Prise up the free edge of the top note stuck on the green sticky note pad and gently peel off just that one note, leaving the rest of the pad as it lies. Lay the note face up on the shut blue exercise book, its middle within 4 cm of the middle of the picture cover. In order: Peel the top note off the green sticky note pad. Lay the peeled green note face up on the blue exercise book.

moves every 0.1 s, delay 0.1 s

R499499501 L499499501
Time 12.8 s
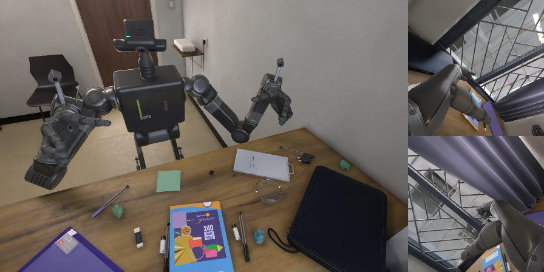C538 R435566334593498465465487407096t515488623i521606624m504606625r487607622l472604602e359638366 L555582393429498430431490571096t515512623i521394624m504394625r487393622l472396602e550656455

R499497501 L499497501e501498504
R499491502e511499501 L499491502e503492511
R498484503499500500500e518497502 L499484503e503485516
R499478503e518491504 L499478503499500500500e502479517
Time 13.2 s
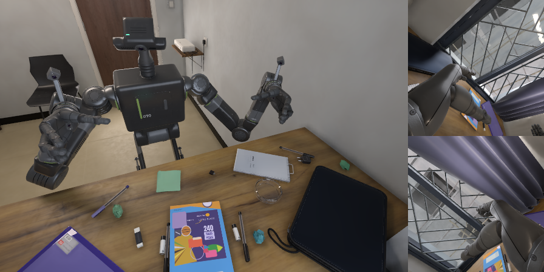C538 R435564334594498465465487407096t515488623i521606624m504606625r487607622l472604602e360637366 L555580393428498430431490571096t515512623i521394624m504394625r487393622l472396602e551655457

R499474502e517485504 L499474502e503474517
R499472501e517481503 L499472501e504471515
R499473501e514481504 L499473500e503472512
R499476500e510482506 L499476500e501474510
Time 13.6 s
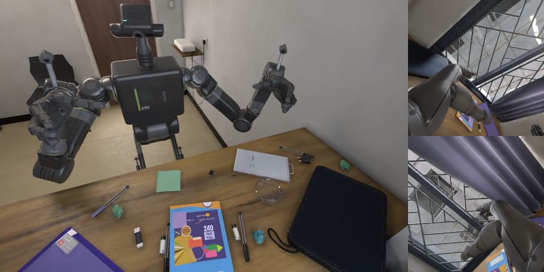C538 R435553335594498465465486407096t515488623i521606624m504606625r487607622l472604602e368632367 L555569394428498430431490571096t515512623i521394624m504394625r487393622l472396602e553644464

R499479499e508484507 L499479500e499477509
R499479500e509484506 L499478500e500476509
R499479500e509483505 L499478500e500476508
R500479500e508483505 L499478500e500476507
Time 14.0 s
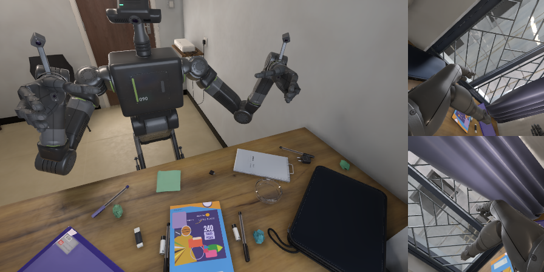C538 R435544335594498465465486407096t515488623i521606624m504606625r487607622l472604602e372624370 L555560394428498430431490571096t515512623i521394624m504394625r487393622l472396602e553633468

R499479500e508482505 L500479500e500477507
R499480500e508483505 L500480500e500477508
R499480499e509483505 L499479500e501477508
R499480499e509483505 L499480499e501477507
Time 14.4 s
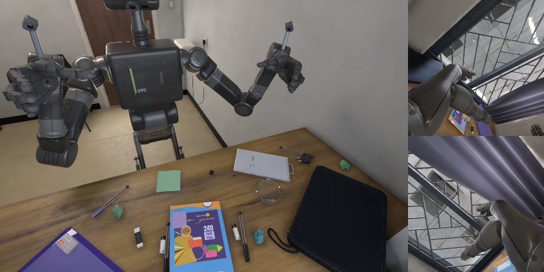C538 R435535335593498465465486407096t515488623i521606624m504606625r487607622l472604602e375617372 L555551394428498430431490571096t515512623i521394624m504394625r487393622l472396602e553624471

R499480499e511483504 L499480499e501477507
R499480500e512484504 L499480500e502477508
R500484500e512487506 L499483500501500500500e500480509
R499490500e512492507 L499489500e499484510
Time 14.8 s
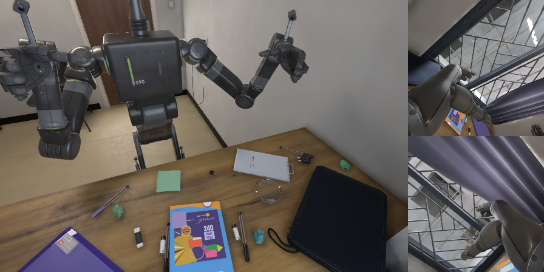C538 R435527334594498465465486408096t515488623i521606624m504606625r487607622l472604602e380610373 L555543393428498430431490571096t515512623i521394624m504394625r487393622l472396602e553614474

R499496500501500500500e510498505 Le500492508
hold
hold
hold
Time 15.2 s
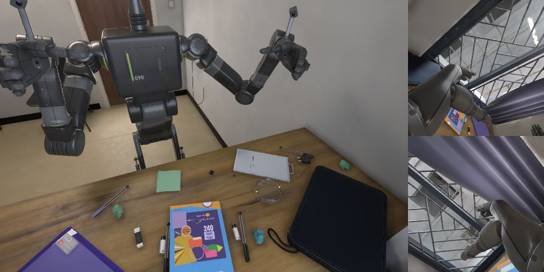C538 R436526334594498465465487407096t515488623i521606624m504606625r487607622l472604602e383608376 L555542393428498430431489571096t515512623i521394624m504394625r487393622l472396602e553610477

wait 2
Rt509505502i500504498m500501500
Rt540529500i501512494m500511498r500505499l500501499
Rt559560485i504528483m500526493r498515494l497504497
Rt548584465i505536474m500535486r497524488l493512491
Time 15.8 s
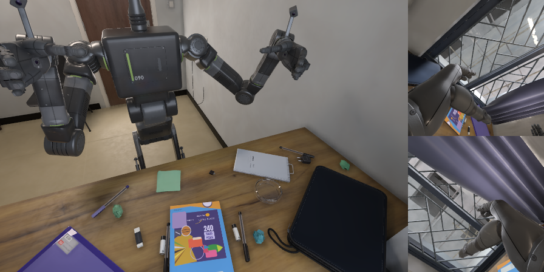C538 R436526334594498465465487407096t529495625i521607623m504609625r487608621l472604602e383608375 L555542393428498430431489571096t515512623i521394624m504394625r487393622l472396602e553610477

Rt506588453i505529476m500530483r496526484l489518485
Rt482561464i502513487m501518488l491516485
Rt483527483i501503496m501511490l494510488
Rt490507497i498495505m500502498l498503496
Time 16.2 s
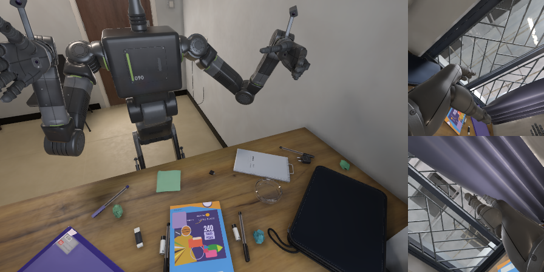C538 R435526334594498465465487407036t569594579i526642599m504648608r484637606l462620590e383608375 L555542393428498430431489571096t515512623i521394624m504394625r487393622l472396602e553610477

Rt496492507i493473520m499470518r500486509l499500500
Rt490478513i490442526m499420512r502446516l503471517
Rt481464511i493427518m501404479r506411490l512432508
Rt470456499i498438504m503429450r506422457l516422478
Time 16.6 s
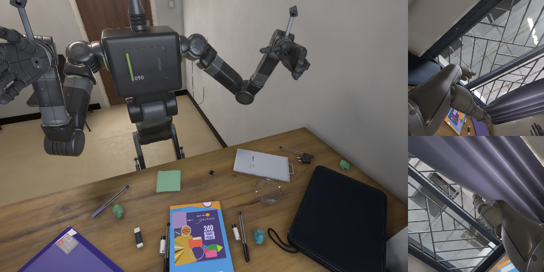C538 R436526334594498465465487407006t556593584i519612622m503615626r484619616l461616593e383608375 L555542393428498430431489571096t515512623i521394624m504394625r487393622l472396602e553610477

Rt473464495i501466496m502471457r500457450l512448459
Rt483478494i501486497r500489469l507483466
Rt491490497i500495499m500499494l503498487
Rt497498498r501500495l501500495
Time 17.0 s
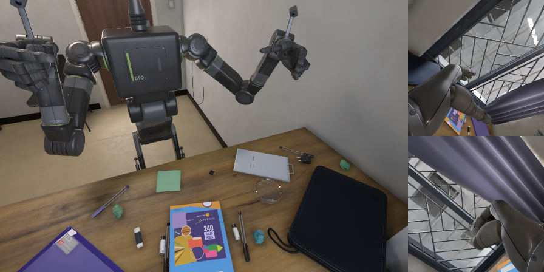C538 R436526334594498465465487407000t525548583i517551625m506544577r489540571l477538566e383608375 L555542393428498430431489571096t515512623i521394624m504394625r487393622l472396602e553610477

Rt498498498l500501497 Lm500503500
Ri500499500 Li498500500m500520498r500513502l500503502
Rt499499499 Li496500500m500547483r501546492l502524507
Li495500500m502556459r502561468l506556494
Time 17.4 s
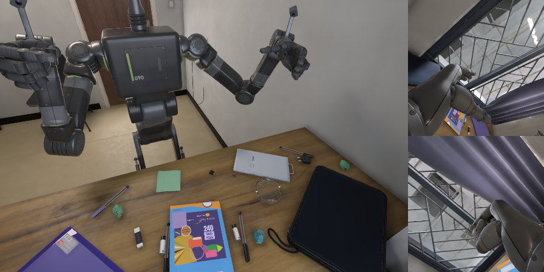C538 R436526334594498465465487407000t522544581i517548625m506544574r490540566l478539560e383608375 L555542393428498430431489571096t515512623i521394624m504400625r487396622l472396603e553610477

Lm502539454r502550450l507561465
Li498500500m502516467r501520456l504538454
Lr501504475l501510464
Ll500499488
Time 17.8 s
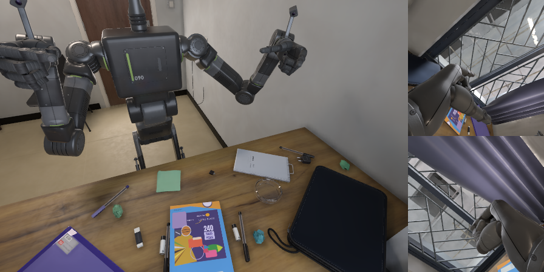C538 R436526334594498465465487407000t521544580i517547624m506544574r490540566l478539560e383608375 L555542393428498430431489571071t515512623i516396624m506456578r490460576l479462575e553610477

Lt500499500i500501500m500500499r501501496l501499495
R502504499498498501500 L493505498500501497500t500494501i500507501
R507511498495495504500 L484514496500502494500t500488501i500511501r500500499
R512520498493492508500 L474524494499503490500t500485501i500514501
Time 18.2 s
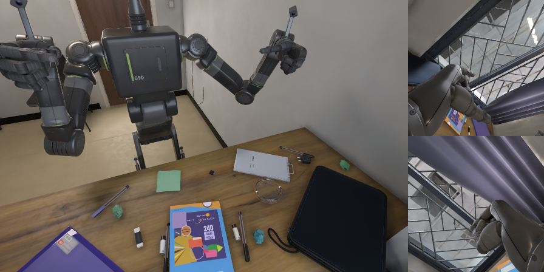C538 R436526334594498466466486407000t521544580i517547624m506544574r490540566l478539560e383609376 L554543393428499431431490572068t515510623i516398624m506457575r490460566l479461561e553611477

R516527498491490510500 L467530492499503487500t500487500i500514500
R518531499490489510500 L464533492500504486500t500488500i500513500
R518533500489489510500 L463535492500504486500t500486500i500513500
R518535502489488511500 L464536493500504486500t500486500i500512500
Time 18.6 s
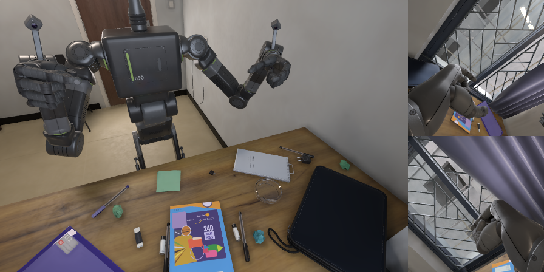C538 R443537334597507478481471406000t521544580i517547624m506544574r490540566l478539560e376615382 L542555390426511434434502575042t515494624i516415625m506457575r490460566l479461560e546618479

R517535503489488511500 L464535493500504486500t500489500i500512500
R517537504489488511500 L463536494500505486500t500491500i500511500
R516538504490489511500 L463536494500505487500t500492500i500507500
R515540505490489511500 L464536494500504487500t500492500i499504500
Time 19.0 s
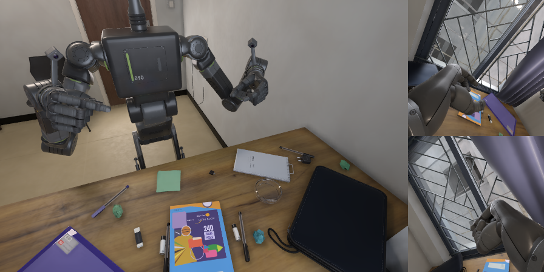C538 R451553335598521493503454411000t521544580i517547624m506544574r490540566l478539560e366619388 L527571387426527438440515579021t515479624i516430625m506457575r490460566l479461560e538625483

R514540506489489511500 L464535495500504486500t500497500i499503500
R513542507489488511500 L464536495500504486500t500497500e478512509
R513543508489488511500 L463537496500504486500t500496499i501506499m500500499r500500499l500500499e477512509
R511544508489488511500 L463536496499504487500t499500500i500501500m500499500r500499500
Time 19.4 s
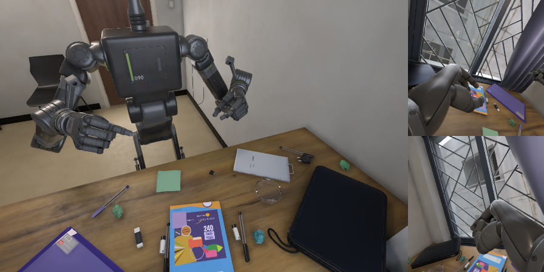C538 R457571338593536504525443421000t521544580i517547624m506544574r490540566l478539560e355616391 L512587384429541443449526582012t515473624i515435625m506457575r490460566l479461560e530630487

R510545508489488511500 L464536496500504487500t500497499i500503499m500500499r500499500
R510545508489489512500 L464535497500504487500t500500501i500498500m500500501r500500501
R510546509490489512500 L464535497500504487500i500499500
R508547510489488512500 L463536497500504487500
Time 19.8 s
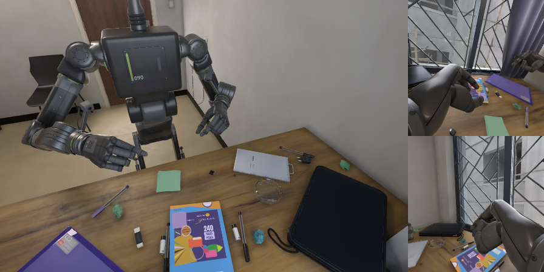C538 R461591342585551512546438437000t521544580i517547624m506544574r490540566l478539560e351614391 L497603383435554447460535585008t515470624i515437625m506456574r490459566l479461559e520634491

R507548510489488511500 L463536497500504486500
R506548509489488511500 L463536498500504486500m500500499
R505549509489488511500 L463536499500504487500t500500499
R503549508489489511500 L463536499499504487500
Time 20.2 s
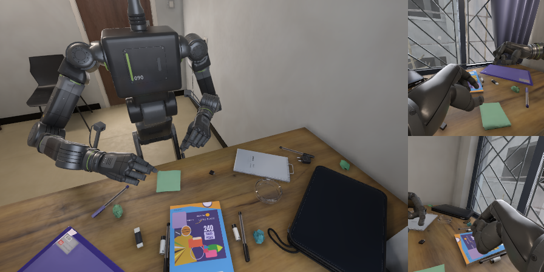C538 R464612346573567517566439456000t521544580i517547624m506544574r490540566l478539560e354617392 L481619381444566450473542587009t515470625i516436625m506457575r490460566l479461559e511637493

R502550509489489512500 L462536499499504487500
R502546507490489511500 L465532499500504488500e482503501
R501540506491490510500 L469528499500504489500e490502499
R501532505493493508500 L476523499500503491500e496501498
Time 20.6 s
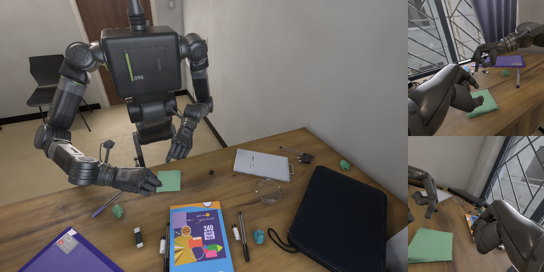C538 R464633349559579516580445477000t521544580i517547624m506544574r490540566l478539560e357619393 L466635381455576453486546588009t515470624i516436625m506456574r490460566l479461559e501639495

R500524503494495506500 L482518500500502494500e500501497
R500515502497497504500 L489510501500501497500e503500497
hold
hold
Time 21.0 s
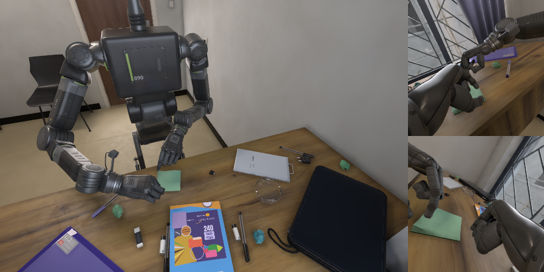C538 R464645351550585514586451489000t521544580i517547624m506544574r490540566l478539560e359620393 L457643380461580454494547588009t515470624i516436625m506456574r490460566l479461559e500640494

L501499500500500500500
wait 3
R501499500 L501499500
hold
hold
R502503503500499500500 L502501501503500500500
R502506505 L502503501506500500500
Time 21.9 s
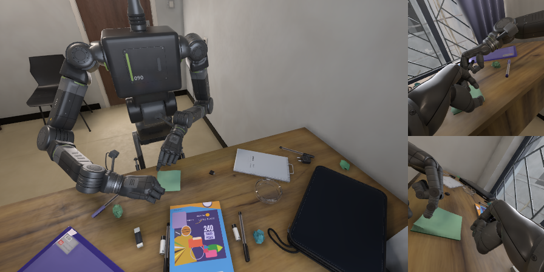C538 R464645351550586514587451489000t521544580i517547624m506544574r490540566l478539560e359620393 L457643380461580454494547588009t515470624i516436625m506456574r490460566l479461559e501640494

R502508507 L501505500507500500500
R501507507 L501506498506500501500
R501506506 L501505497505500501500
R500504504 L501504496504500500500
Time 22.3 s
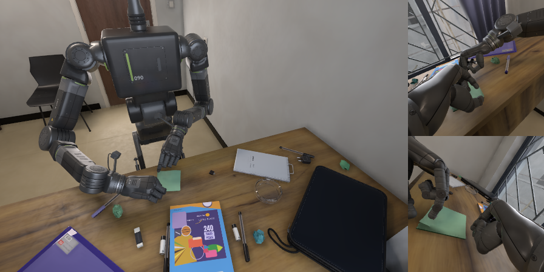C538 R464648353550586514587451489000t521544580i517547624m506544574r490540566l478539560e360621394 L458645381461583461493539592009t515470624i516436625m506456574r490460566l479461559e501640491

hold
L501501500501500500500
hold
L501499500
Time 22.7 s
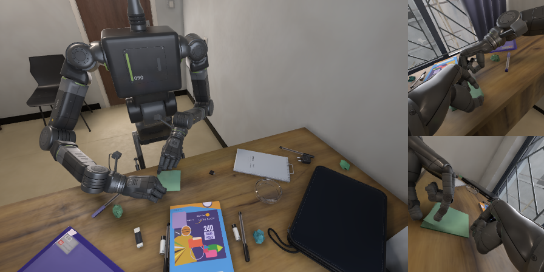C538 R464649354550586514587451489000t521544580i517547624m506544574r490540566l478539560e359622395 L458646380460585465493536593009t515470624i516436625m506456574r490460566l479461559e501640489

hold
R501500501
R500501502 L500501499
R500501503 L499501498500501501500
R500500502 L500500497e507499495
Le508499495
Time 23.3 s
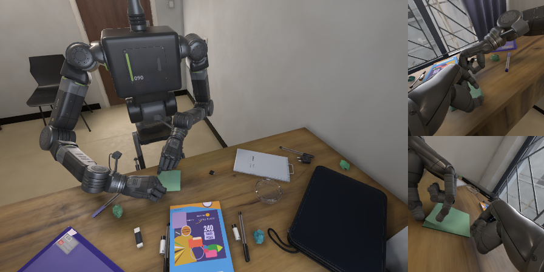C538 R464649355550586514587451489000t521544580i517547624m506544574r490540566l478539560e359622396 L458647379460585465494536593009t515470624i516436625m506456574r490460566l479461559e501640489

R501500501 L501500499
L501500499
hold
L500499499
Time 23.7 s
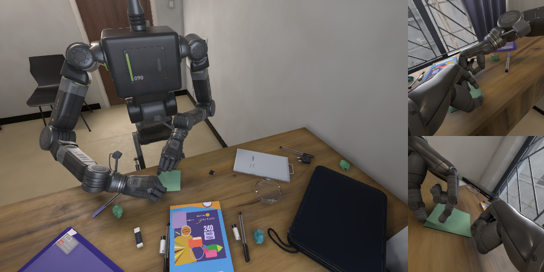C538 R464649355550586514587451489000t521544580i517547624m506544574r490540566l478539560e359622396 L458647378460584465494536593009t515471624i516436625m506456574r490460566l479461559e503640487

hold
L501499499
hold
Ri500501500 L501500500
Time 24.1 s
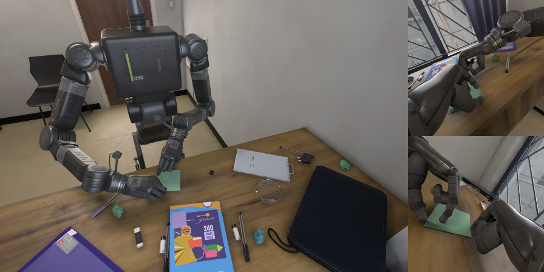C538 R464649355550586514587451489000t521544580i517547624m506544574r490540566l478539560e359622396 L458647378459584465494536593010t515471624i516436625m506456574r490460566l479461559e503640487

Lt500499500
hold
Ri499503501 Lt500499501
hold
L501498500
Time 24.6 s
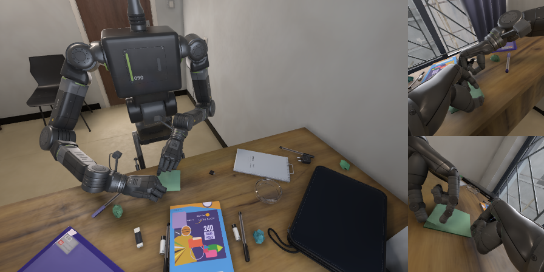C538 R464649355550586514587451489000t521544580i517547624m506544574r490540566l478539560e359622396 L458647378460584465494536593010t515471624i516436625m506456574r490460566l479461559e503640487

L501497501499500500500
Ri500501500 L501497501498500500500
L501497501497500500500t499499499
L501497500497500500500
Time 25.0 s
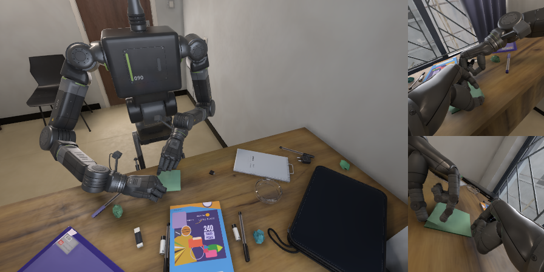C538 R464649355550586514587451489000t521544580i517549625m506544574r490540566l478539560e359622396 L458646378460584464494537593010t515471625i516436625m506456574r490460566l479461559e503640488

L501497500497500499500
Ri499503501 L501497500496500499500
Ri499504501
hold
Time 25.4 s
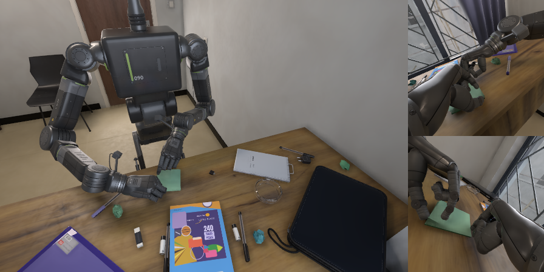C538 R464649355550586514587451489000t521544580i517547624m506544574r490540566l478539560e359622396 L458645378460583460494542591010t515471624i516436625m506456574r490460566l479461559e503640489

Ri500502500
hold
Ri499504501 Lt500499499
hold
L501499499
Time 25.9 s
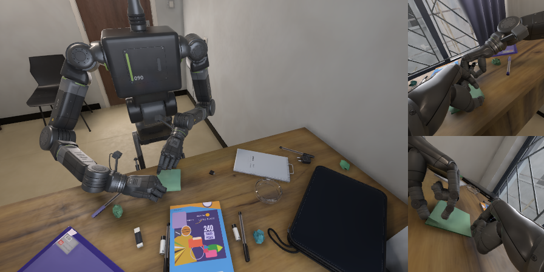C538 R464649355550586514587451489000t521544580i517548624m506544574r490540566l478539560e359622396 L458645378460582459494542590009t515471624i516436625m506456574r490460566l479461559e503640489

Lt500499500
hold
L500500499
hold
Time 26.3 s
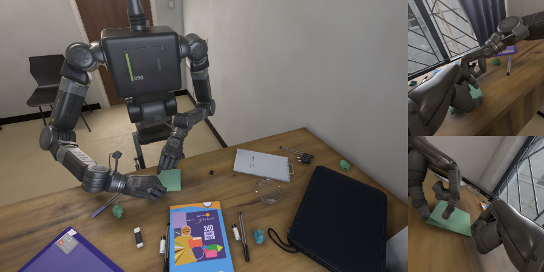C538 R464649355550586514587451489000t521544580i517548625m506544574r490540566l478539560e359622396 L458645378460582459494542590010t515471624i516436625m506456574r490460566l479461559e503640489

Ri499504501 Lt500499500
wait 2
L501500500502500501500t500498500
Ri500503500 L501502501503500501500
L500503501503500500500
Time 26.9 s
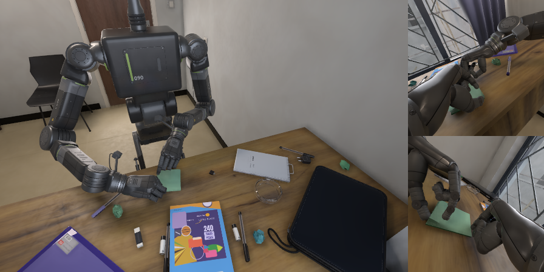C538 R464649355550586514587451489000t521544580i517549625m506544574r490540566l478539560e359622396 L458645378460582460494541591010t515471624i516436625m506456574r490460566l479461559e503640489

L500503501503500500500
L500502500503500500500t500499500
L500501500503500500500
L500500501
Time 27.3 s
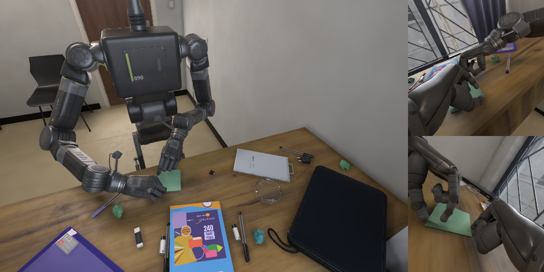C538 R464649355550586514587451489000t521544580i517549625m506544574r490540566l478539560e359622396 L458646378460584464494537593009t515470624i516436625m506456574r490460566l479461559e503640488

L500499502
Ri499504501 L501499504
L501499504t500501500
Lt500501500
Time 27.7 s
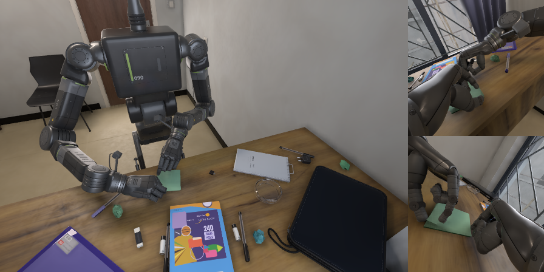C538 R464649355550586514587451489000t521544580i517548625m506544574r490540566l478539560e359622396 L458646379460585465494536593009t515470624i516436625m506456574r490460566l479461559e503640488

Ri500501500
Ri500500501
hold
Ri500501500
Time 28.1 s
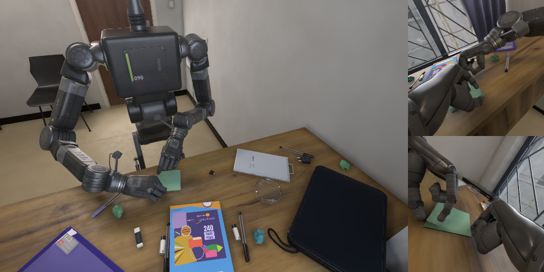C538 R464649355550586514587451489000t521544580i517548625m506544574r490540566l478539560e359622396 L458646379460585465494536593009t515471624i516436625m506456574r490460566l479461559e503640488

Ri500499500 L500500500500499500500
Ri500499500 L500500499500497500500e497500500
Ri500498500 L500500498500496500500e500500498
Ri500499500 Le505499496
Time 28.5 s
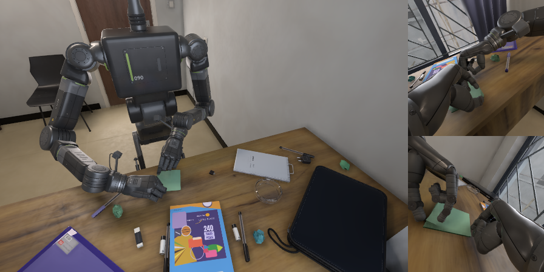C538 R464649355550586514587451489000t521544580i517548625m506544574r490540566l478539560e359622396 L458647379461585464492536593010t515471624i516436625m506456574r490460566l479461559e502640488

L500500499
R501499500 L501500498
hold
hold
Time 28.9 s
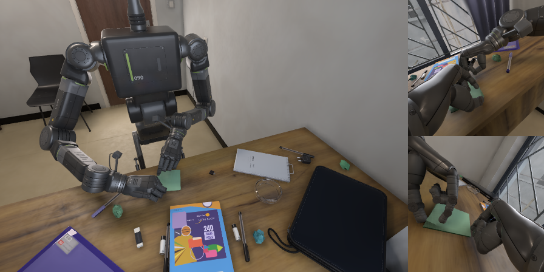C538 R464649355550586514587451489000t521544580i517547624m506544574r490540566l478539560e359622396 L457647378461585463490536593010t515471624i516436625m506456574r490460566l479461559e503640487

hold
Ri500501500
Ri500502501 Lt500499500
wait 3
L501498500
Ri499502500
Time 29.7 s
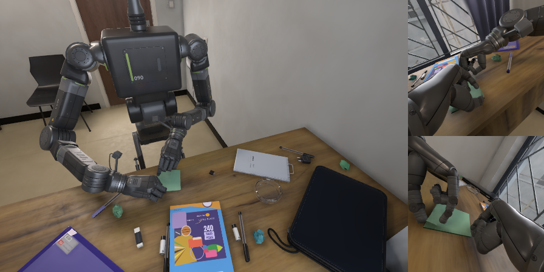C538 R464649355550586514587451489000t521544580i518548625m506544574r490540566l478539560e359622396 L458647378461585463490536593010t515471625i516436625m506456574r490460566l479461559e503640487

L501498500499500500500
L501498500
Ri499503501 L501498500499500500500
Ri499504501 Lt499499499
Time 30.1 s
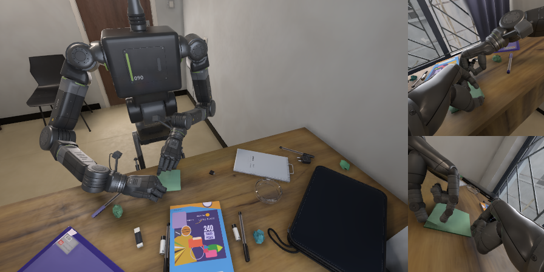C538 R464649355550586514587451489000t521544580i517547624m506544574r490540566l478539560e359622396 L458646378461584463491537593010t515471625i516436625m506456574r490460566l479461559e504640487

hold
hold
Lt500499500
Ri499504501
L500500500
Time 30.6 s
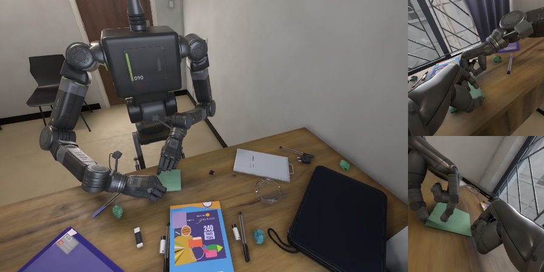C538 R464649355550586514587451489000t521544580i517548624m506544574r490540566l478539560e359622396 L458646378462584462491537592009t515471624i516436625m506456574r490460566l479461559e504640487

L500501500501500501500
Ri499504501 L500501501
L501501501501500500500
L501501502
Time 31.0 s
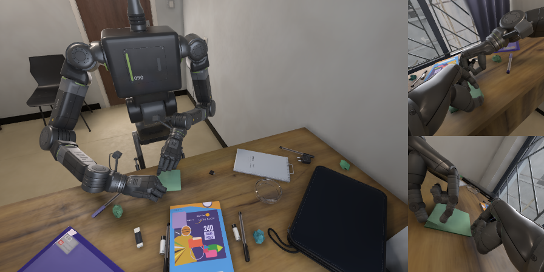C538 R464649355550586514587451489000t521544580i517548625m506544574r490540566l478539560e359622396 L457646378461584463490536593009t515470624i516436625m506456574r490460566l479461559e504640487

Ri499503501 L500499504
Ri500501500 L499498506501502499500t500501500
Ri500499500 L499496506502504496500
L499496504502505495500
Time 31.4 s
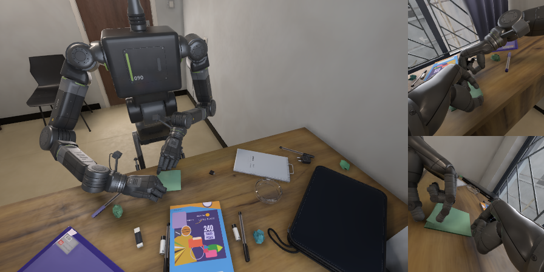C538 R464649355550586514587451489000t521544580i517550625m506544574r490540566l478539560e359622396 L457646380462585465493535593009t515470624i516436625m506456574r490460566l479461559e504640488

hold
hold
hold
L499499501501504496500t500498500i499501500
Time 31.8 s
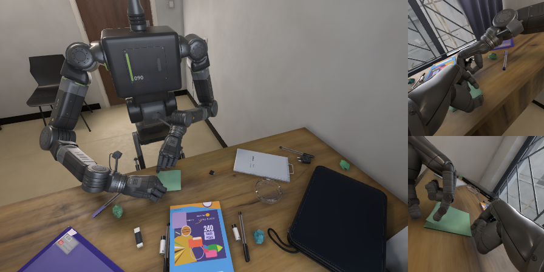C538 R464649355550586514587451489000t521544580i517548625m506544574r490540566l478539560e359622396 L457646381464587468497534594010t515471624i516436625m506456574r490460566l479461559e506639486

L498499501503508491500t500495500i500503500
L497498499506511488500i500504500
L496499498508511488500t500496500i500504500
L496500497508511487500
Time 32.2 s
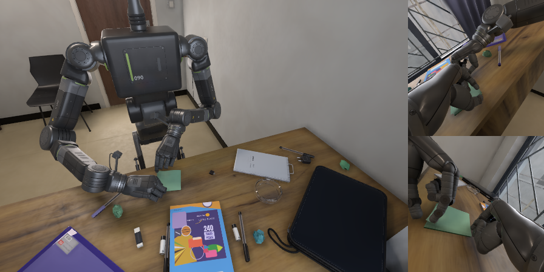C538 R464649355550586514587451489000t521544580i517548625m506544574r490540566l478539560e359622396 L456646381472593477512528595004t515467624i516439625m506457574r490460566l479461559e510639479

L496500498507510487500t501488496i502511496m500500498r500500498l500500499
L496500499506509486500t500498499i500502499m500500501r500500499l500500501
L496501499506508486500t501491497i501509497m500500499r500500498l500500499
L497502498505505489500t501487495i502513495m500500497r500500497l501500497
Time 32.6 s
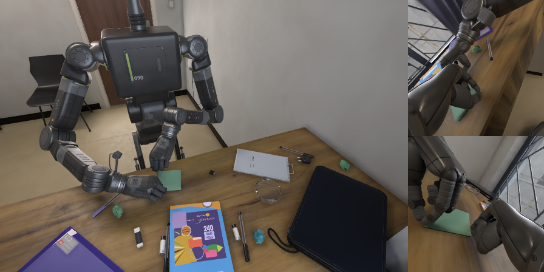C538 R464649355550586514587451489000t521544580i517548625m506544574r490540566l478539560e359622396 L455647380489599489529514595000t515460622i517445623m506457574r490460565l478461559e512636466

L498501498505503493500t502484493i503516493l501499497
L500501499503502496500t500506502i499494502m500500502r500500502l500500502
Lt500504502i499496502m500500501r500500501l500500501
Lt500506502i499494502m500500503r500500503l500500502
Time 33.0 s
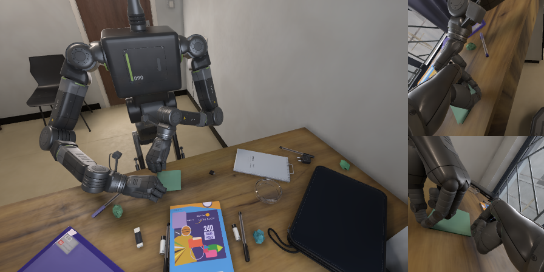C538 R464649355550586514587451489000t521544580i517548625m506544574r490540566l478539560e359622396 L454648380498600495535505594000t515460622i517446624m506457572r490460564l479461558e511635458

Lt500504501i499496501l500500501
hold
Li500498501
L501499502499503501500
L502499503497508501500
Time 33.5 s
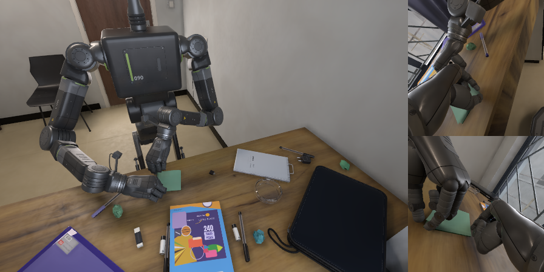C538 R464649355550586514587451489000t521544580i517548625m506544574r490540566l478539560e359622396 L454647380498600495535505594001t515465624i516441625m506456574r490460566l478461559e511635458

L503500503495510502500
L504500502496508502500
L503500500
L502500499500500500500i500501500
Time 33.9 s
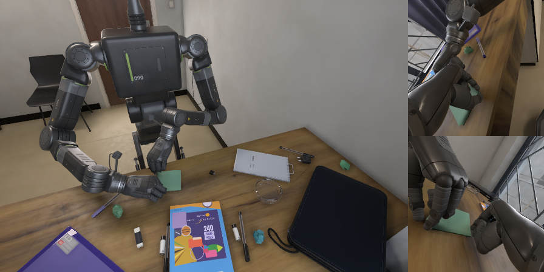C538 R464649355550586514587451489000t521544580i517548625m506544574r490540566l478539560e359622396 L455648380495599491545511589001t515465624i516441626m506456574r490460566l478461559e516634460

L500500498
L500500498500499500500
L501500499502498499500
L501499499505498497500
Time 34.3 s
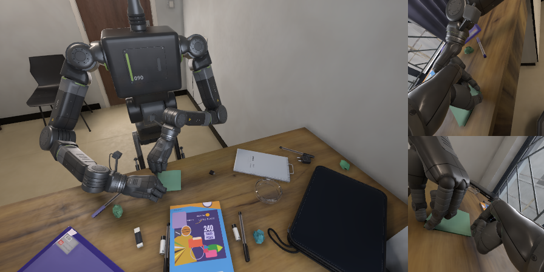C538 R464649355550586514587451489000t521544580i517548625m506544574r490540566l478539560e359622396 L455648380495599491545511589001t515465624i516442626m506456574r490460566l478461559e516634460

L500499499508499496500
L500499499509500496500i500500499
L500499499510500495500
L500499499510500495500e498491477
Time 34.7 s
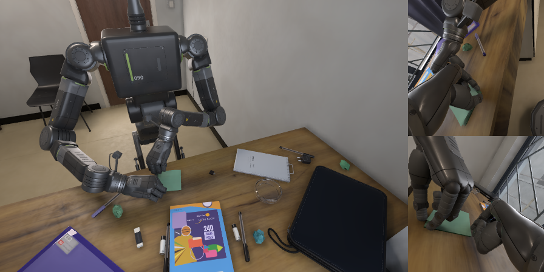C538 R464649355550586514587451489000t521544580i517548625m506544574r490540566l478539560e359622396 L455648379500600500544500590001t515465624i516441626m506456574r490460566l478461559e513632454

L500499499507500496500i499500500
Le503494490
hold
L501499501
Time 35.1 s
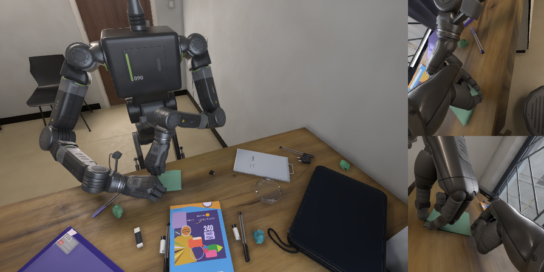C538 R464649355550586514587451489000t521544580i517548625m506544574r490540566l478539560e359622396 L455647379505599510543488589001t515465624i516442625m506456574r490460566l478461559e513629447

hold
L501499501500500501500t500504500i499495500
L500497502496500504500t500506500i498492500
L500496503491499507500i498492500
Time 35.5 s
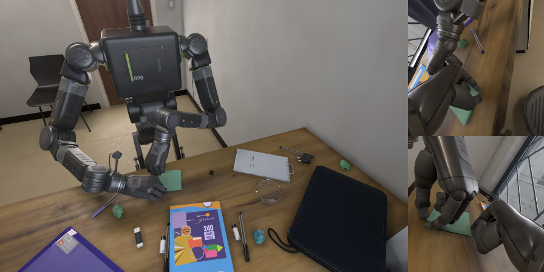C538 R464649355550586514587451489000t521544580i517548625m506544574r490540566l478539560e359622396 L455647379504599510543489589004t515467624i516440625m506456574r490460566l478461559e513629447

L501496503488496509500i499497500
L501496503487493511500
L502496503488491511500i500501500
L503496503489490511500
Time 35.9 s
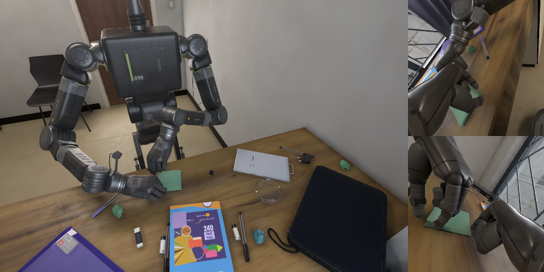C538 R464649355550586514587451489000t521544580i517548625m506544574r490540566l478539560e359622396 L455646379491599493537510592010t515471624i515435625m506456574r490460566l478461559e516633457

L504498503490489511500
L504500503492489512500
L505501503493489512500
L505501502494489512500
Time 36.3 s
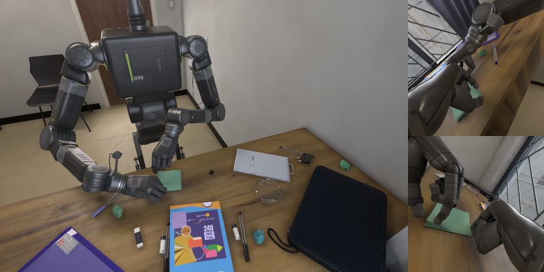C538 R464649355550586514587451489000t521544580i517548625m506544574r490540566l478539560e359622396 L456645380477595477519527594010t515471624i515435625m506456574r490460566l478461559e515636471

L504502502495489512500
L504502501496488512500
L504502501497488511500
L504502501498489510500
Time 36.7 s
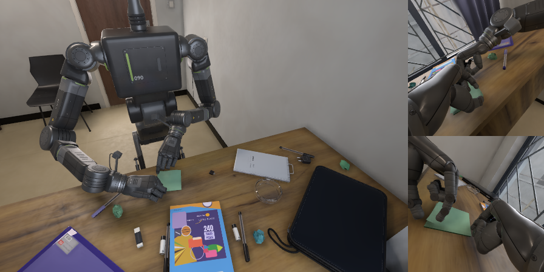C538 R464649355550586514587451489000t521544580i517548625m506544574r490540566l478539560e359622396 L457646380466588466498535594010t515471624i515435625m506456574r490460566l478461559e509639483

L503502501499493506500
hold
hold
L500501498501501501500
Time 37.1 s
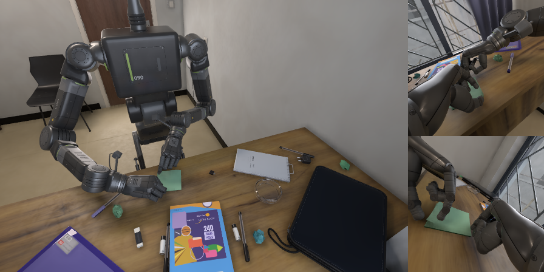C538 R464649355550586514587451489000t521544580i517548625m506544574r490540566l478539560e359622396 L458646380463585462488536592010t515471624i515435625m506456574r490460566l478461559e504640489

L500502497501502501500
L501501497
L501500498500501500500
L501500498
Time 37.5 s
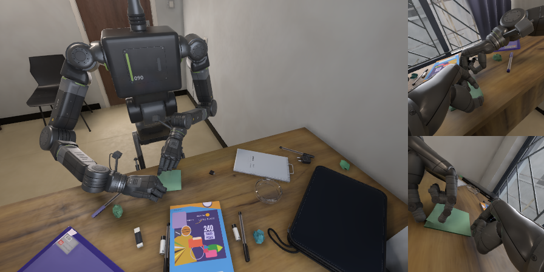C538 R464649355550586514587451489000t521544580i517548625m506544574r490540566l478539560e359622396 L458647379461585463489535593010t515471624i515435625m506456574r490460566l478461559e505639487

hold
L500499499
L500499499
L500499499499500500500
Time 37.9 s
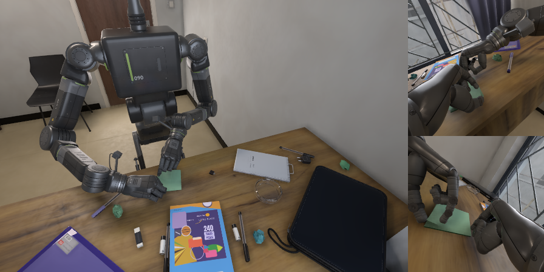C538 R464649355550586514587451489000t521544580i517548625m506544574r490540566l478539560e359622396 L458647378461585463489535593010t515471624i515435625m506456574r490460566l478461559e506639487

L501498500498500500500
L501498501497500500500
L501497501497500499500
L501497501497500499500
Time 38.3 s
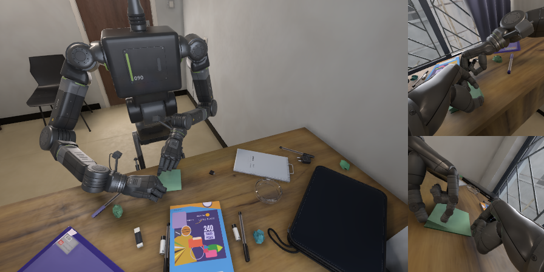C538 R464649355550586514587451489000t521544580i517548625m506544574r490540566l478539560e359622396 L458646378462584461489538592010t515471624i515435625m506456574r490460566l478461559e505639487

L501496500496500500500
L502497500496500500500
L502497500497500500500
L501498500498500500500
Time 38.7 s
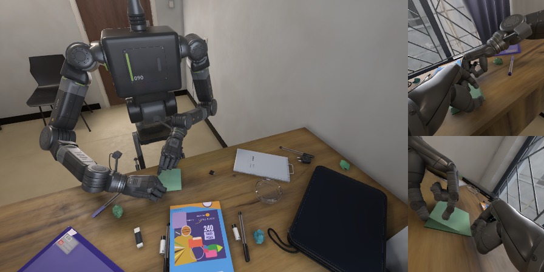C538 R464649355550586514587451489000t521544580i517548625m506544574r490540566l478539560e359622396 L458645378462582457490543590010t515471624i515435625m506456574r490460566l478461559e505639489

hold
hold
hold
L501496500496500500500
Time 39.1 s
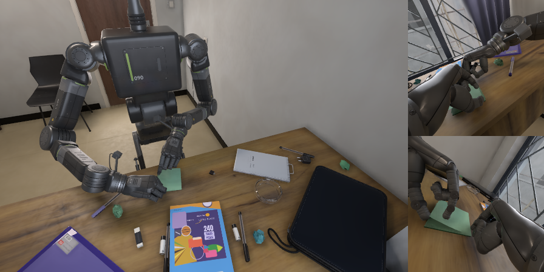C538 R464649355550586514587451489000t521544580i517548625m506544574r490540566l478539560e359622396 L458645378462581456490544589010t515471624i515435625m506456574r490460566l478461559e505639490

L502493500493500499500
L502491500488500499500
L502489499485500499500
L502488499484500498500
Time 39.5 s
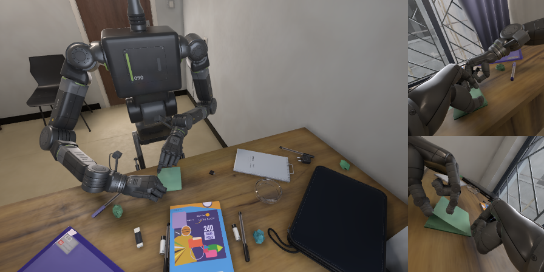C538 R464649355550586514587451489000t521544580i517548625m506544574r490540566l478539560e359622396 L459642377463575446491555583010t515471624i515435625m506456574r490460566l478461559e505639492

L503488497483499498500
L503491496484500499500
L502493495486500499500
L503494494488500499500
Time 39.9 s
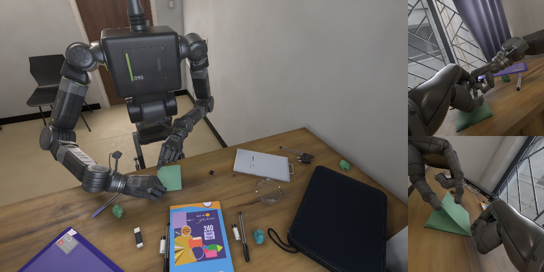C538 R464649355550586514587451489000t521544580i517548625m506544574r490540566l478539560e359622396 L460637375465562430492573568010t515471624i515435625m506456574r490460566l478461559e502639497

L502496494492500499500
L502498494496500500500
L502498495
L501499497
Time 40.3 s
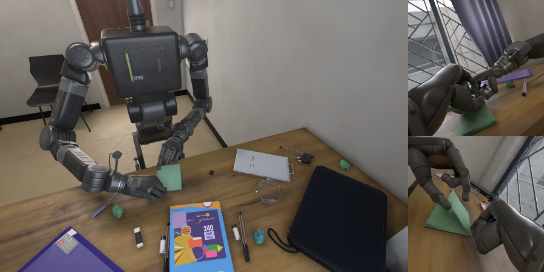C538 R464649355550586514587451489000t521544580i517548625m506544574r490540566l478539560e359622396 L460635373466555424493579560010t515471624i515435625m506456574r490460566l478461559e499639497

hold
hold
hold
Lt500496500i501504500
hold
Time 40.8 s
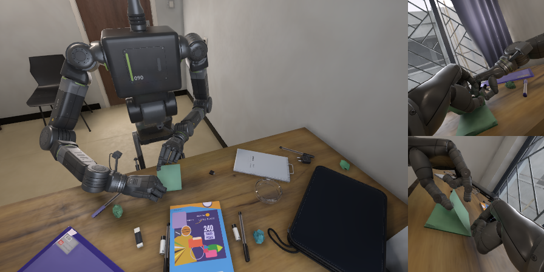C538 R464649355550586514587451489000t521544580i517548625m506544574r490540566l478539560e359622396 L460635372466555424493579560010t515471624i515435625m506456574r490460566l478461559e499639496

Li500504500
Lt500497500i500504500
Lt500497500i500504500
Li501504500
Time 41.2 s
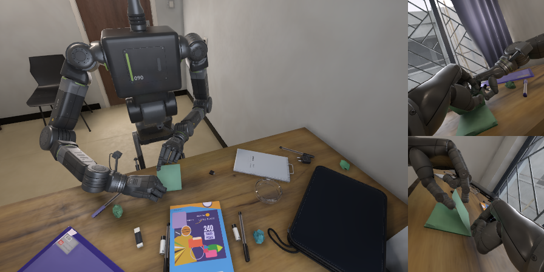C538 R464649355550586514587451489000t521544580i517548625m506544574r490540566l478539560e359622396 L460635372466555424493579560003t515466624i516441625m506456574r490460566l478461559e499639496

Lt500497500i501505500
Lt500497500
Lt499497500i500505500
Lt499497501i500504500
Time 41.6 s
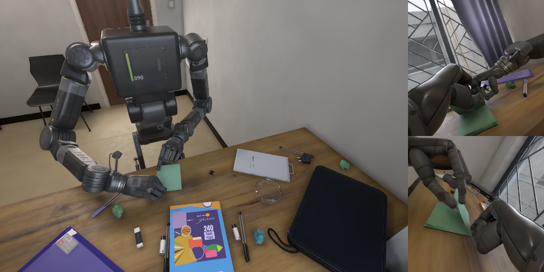C538 R464649355550586514587451489000t521544580i517548625m506544574r490540566l478539560e359622396 L460635372466555424493579560000t515463624i517446626m506457574r490460566l478461559e499639496

Lt500497501
Lt500495500
Lt501497499i501504499m500500499r500500499
Lt500498498m500500498r500500498l501500498
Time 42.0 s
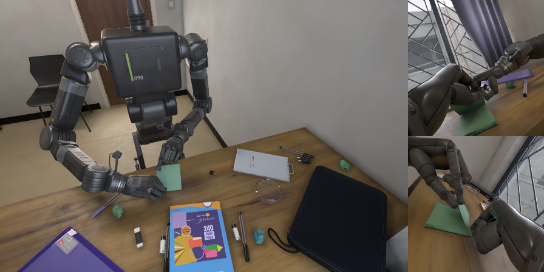C538 R464649355550586514587451489000t521544580i517548625m506544574r490540566l478539560e359622396 L460635372466555424493579560000t515461625i516447626m506457574r490460566l478461559e499639496

Lm500500497
Lr500499498
Ll500499499
hold
hold
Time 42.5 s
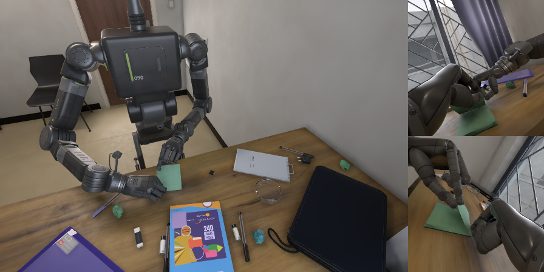C538 R464649355550586514587451489000t521544580i517548625m506544574r490540566l478539560e359622396 L460635372466555424493579560000t515462624i517449626m506456571r490459563l479460557e499639496

R501499497
R500498494
R496496492499500502500 L501498501
R490493492499500504500 L501496502
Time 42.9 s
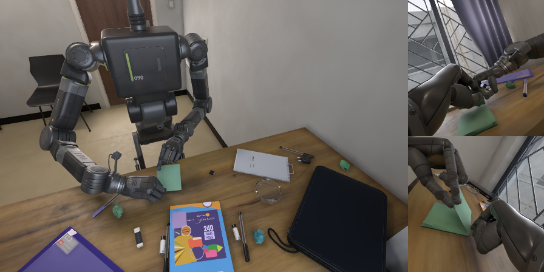C538 R464649354550586514587451490000t521544580i517548625m506544574r490540566l478539560e359622395 L460635372466555424493579560000t515462624i517449625m506456571r490459563l479460557e499639496

R484489492499500505500 L500495503
R480485492499500505500 L500493504
R477483493498500505500 L500491505
R477483494498500505500 L500489505
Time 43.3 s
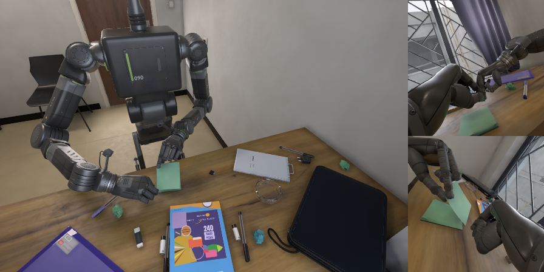C538 R456644350544589512590457490000t521544580i517548625m506544574r490540566l478539560e355618392 L460633373466555424493579560000t515462624i517449625m506456571r490459563l479460557e500639497

R479484496499500504500 L500488505
R483486497500499503500 L500489505
R486489498500499503500 L500491505
R491491498 L501493504
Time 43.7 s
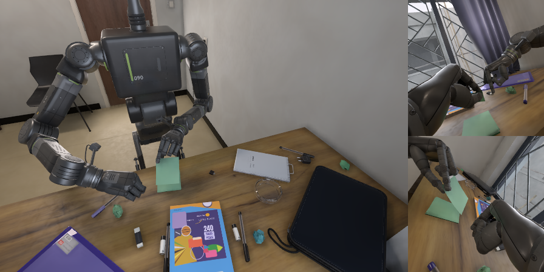C538 R448638348539592511592462491000t521544580i517548625m506544574r490540566l478539560e348613391 L460629375466555424493579560000t515462624i517449625m506456571r490459563l479460557e500639498

R495495499
Lt501497499m500500499r500500499l500500499
hold
hold
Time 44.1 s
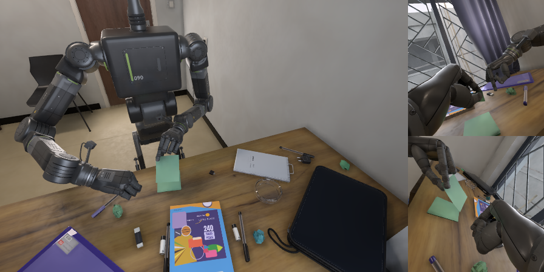C538 R445637348538592511593463492000t521544580i517548625m506544574r490540566l478539560e347611391 L460627376466555424493579560000t515462624i517449625m506456571r490459563l479460557e501639499

L506496489
L512493478501500501500
L518492467503500502500
L522493460503500502500
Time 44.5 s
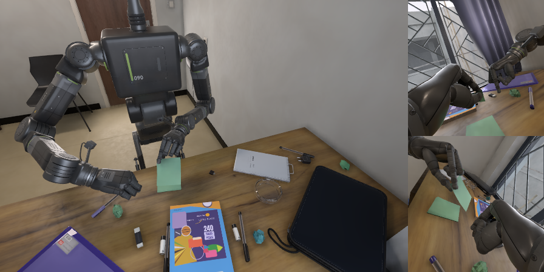C538 R445637348538592511593463492000t521544580i517548625m506544574r490540566l478539560e347611391 L463626370465555424492579561000t515462624i517449625m506456570r490459562l479460556e503639494

L524493456502500502500
L524495456502500502500
L523496457502500502500
L523497458502500502500
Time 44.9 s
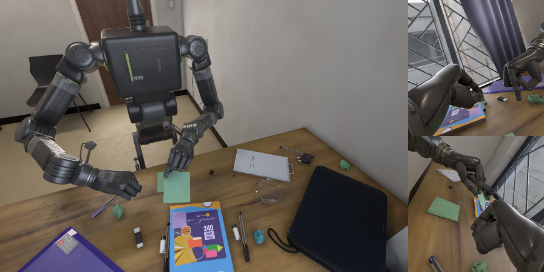C538 R445637348538592511593463492000t521544580i517548625m506544574r490540566l478539560e347611391 L472624352463557427490576564000t515462624i517449625m506456570r490459562l479460556e514637475

L523498457502500502500
L524500457502499501500
L524501457502499501500
L522503458502500502500
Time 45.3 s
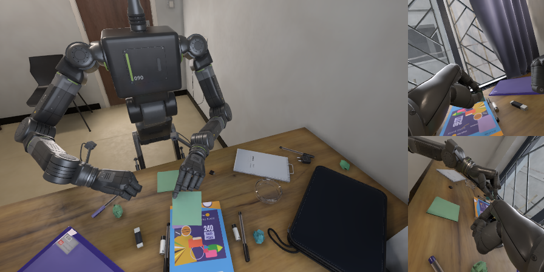C538 R445637348538592511593463492000t521544580i517548625m506544574r490540566l478539560e347611391 L482624334462558428488574566000t515462624i517449625m506456570r490459562l479460556e522631458

L521504461502500502500
L519506466503500502500
L515509474503500502500
L511512482502500502500
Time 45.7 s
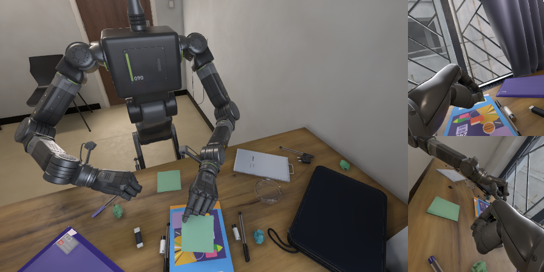C538 R446637347538592511593463492000t521544580i517548625m506544574r490540566l478539560e347611391 L490627317460560431486571569000t515462624i517449625m506456570r490459562l479460556e528621444

L506516494
L502517503
L500517509501499500500
L499515511
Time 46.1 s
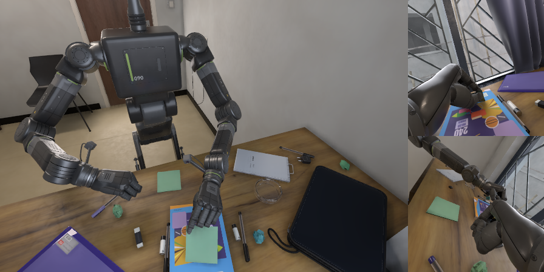C538 R445637348538592511593463492000t521544580i517548625m506544574r490540566l478539560e346611391 L492634315459560432485570570000t515462624i517449625m506456570r490459562l479460556e528618440

L499514510500500500500
L499514508
L500511506
L500508505
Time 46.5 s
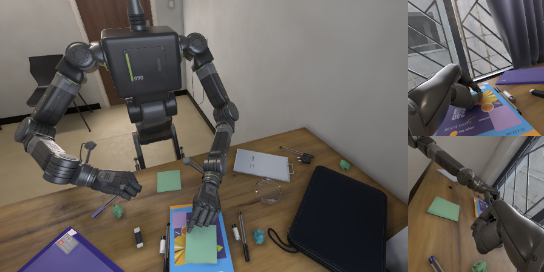C538 R445637348538592511593463492000t521544580i517548625m506544574r490540566l478539560e346611391 L492640318459561432485569570000t515462624i517449625m506456570r490459562l479460556e526621443

L500503503
hold
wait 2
L501499501
hold
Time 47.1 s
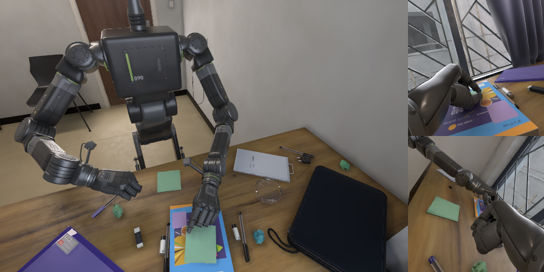C538 R445637348538592511593463492000t521544580i517548625m506544574r490540566l478539560e347611391 L492642319459561432485569570000t515462624i517449625m506456570r490459562l479460556e526622444

L501499502
hold
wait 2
Lt501498500i500501500
Lt501500500i500499500
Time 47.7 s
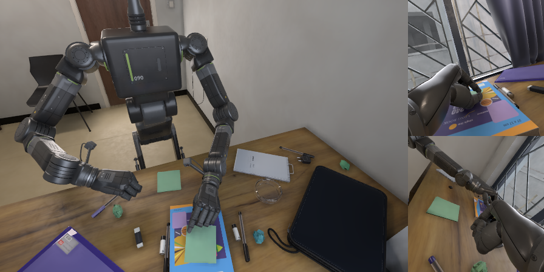C538 R445637348538592511593463492000t521544580i517548625m506544574r490540566l478539560e347611391 L492642319459561432485569570000t515462624i517449625m506456570r490459562l479460556e526622444

Lt500501500
Lt500501499i500498500
Lt500501500i499496501
Lt500502499i499493501
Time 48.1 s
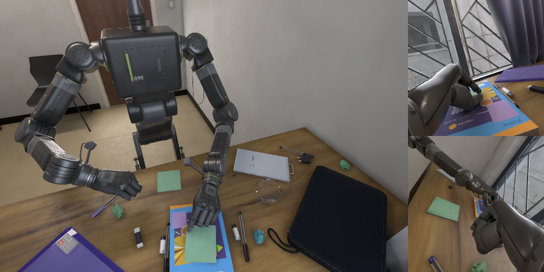C538 R445637348538592511593463492000t521544580i517548625m506544574r490540566l478539560e347611391 L492642319459561432485569570000t515465624i517451625m506456570r490459562l479460556e526622444

Lt500508500i498487500m500500502r500500501l500500501
Li498484500m500500503r500500502l500500502
Lt501505500i499490499m500500503l500501503
Lt500499500m500500502r500500502
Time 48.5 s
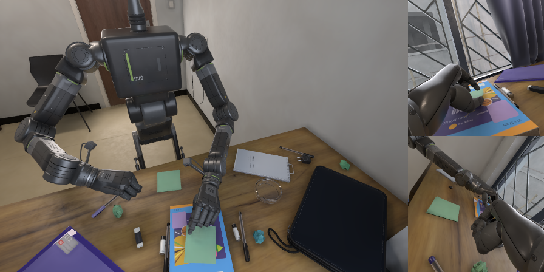C538 R445637348538592511593463492000t521544580i517548625m506544574r490540566l478539560e347611391 L492642319459561432485569571010t515472624i516438625m506457573r490459564l478460558e526622444

hold
L500499502r500501501
L500499504
L500499506
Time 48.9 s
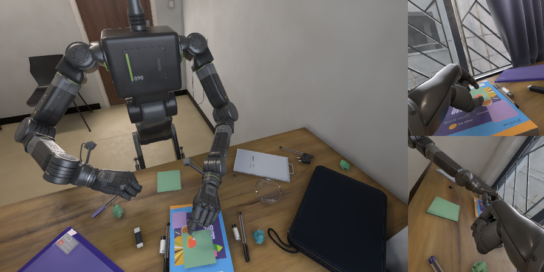C538 R445637348538592511593463492000t521544580i517548625m506544574r490540566l478539560e347611391 L492642320459561432485569571009t515470624i516436625m506457574r491460565l478461559e526622444

L500498509
L499497512
L500494516499500500500
L501488520498499501500
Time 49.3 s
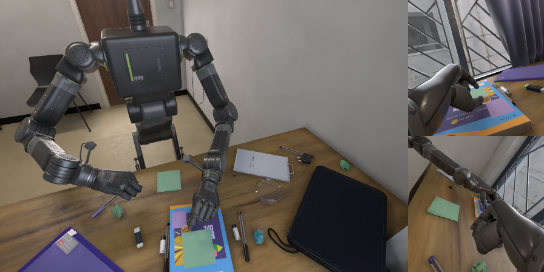C538 R445637348538592511593463492000t521544580i517548625m506544574r490540566l478539560e347611391 L492641323459561432485569570009t515470624i516436625m506457574r491460565l478461559e526624448

L505480524497499501500
L508472527496498501500
L513465528494498501500
L516462528493498501500
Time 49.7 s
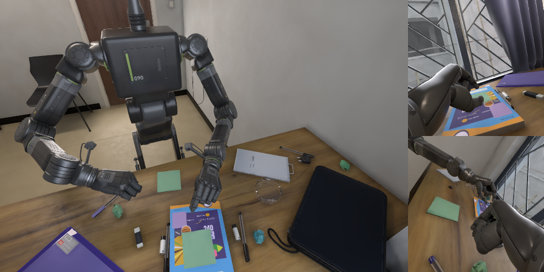C538 R445637348538592511593463492000t521544580i517548625m506544574r490540566l478539560e347611391 L494632333460557428482572567009t515470624i516436625m506457574r491460565l478461559e527628458

L518462525494498502500
L518465521495498502500
L515473515496498501500
L510481510497499501500
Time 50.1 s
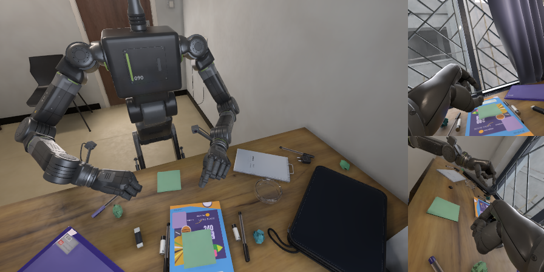C538 R446637348538592511593463492000t521544580i517548625m506544574r490540566l478539560e347611391 L501617343462550422479577560009t515470624i516436625m506457574r491460565l478461559e532628468

R500499501 L505489506498499501500
L502495503
L501498501499500500500
hold
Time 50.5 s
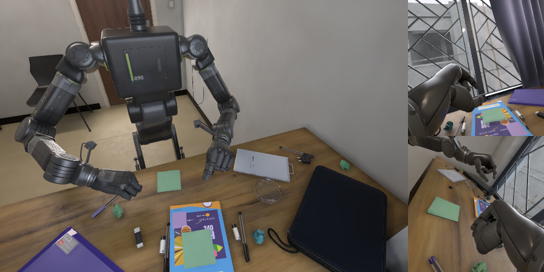C538 R446637348538592511593463492000t521544580i517548625m506544574r490540566l478539560e347611391 L503613345463548421478578558009t515470624i516436625m506457574r491460565l478461559e533628471

hold
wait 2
L499499501
hold
hold
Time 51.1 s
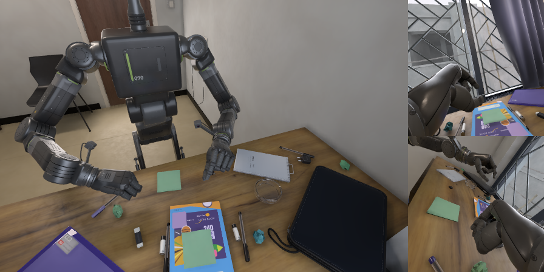C538 R446637348538592511593463492000t521544580i517548625m506544574r490540566l478539560e347611391 L503613345462548421478579558009t515470624i516436625m506457574r491460565l478461559e533628470

hold
hold
hold
hold
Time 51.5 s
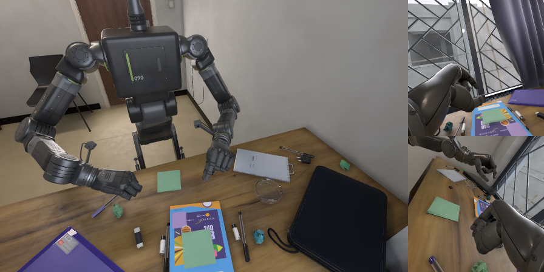C538 R446637348538592511593463492000t521544580i517548625m506544574r490540566l478539560e347611391 L503613345462548421478579558009t515470624i516436625m506457574r491460565l478461559e533628470

hold
hold
hold
hold
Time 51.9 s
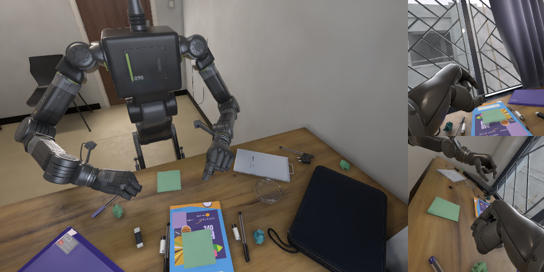C538 R446637348538592511593463492000t521544580i517548625m506544574r490540566l478539560e347611391 L503613345462548421478579558009t515470624i516436625m506457574r491460565l478461559e533628470

done
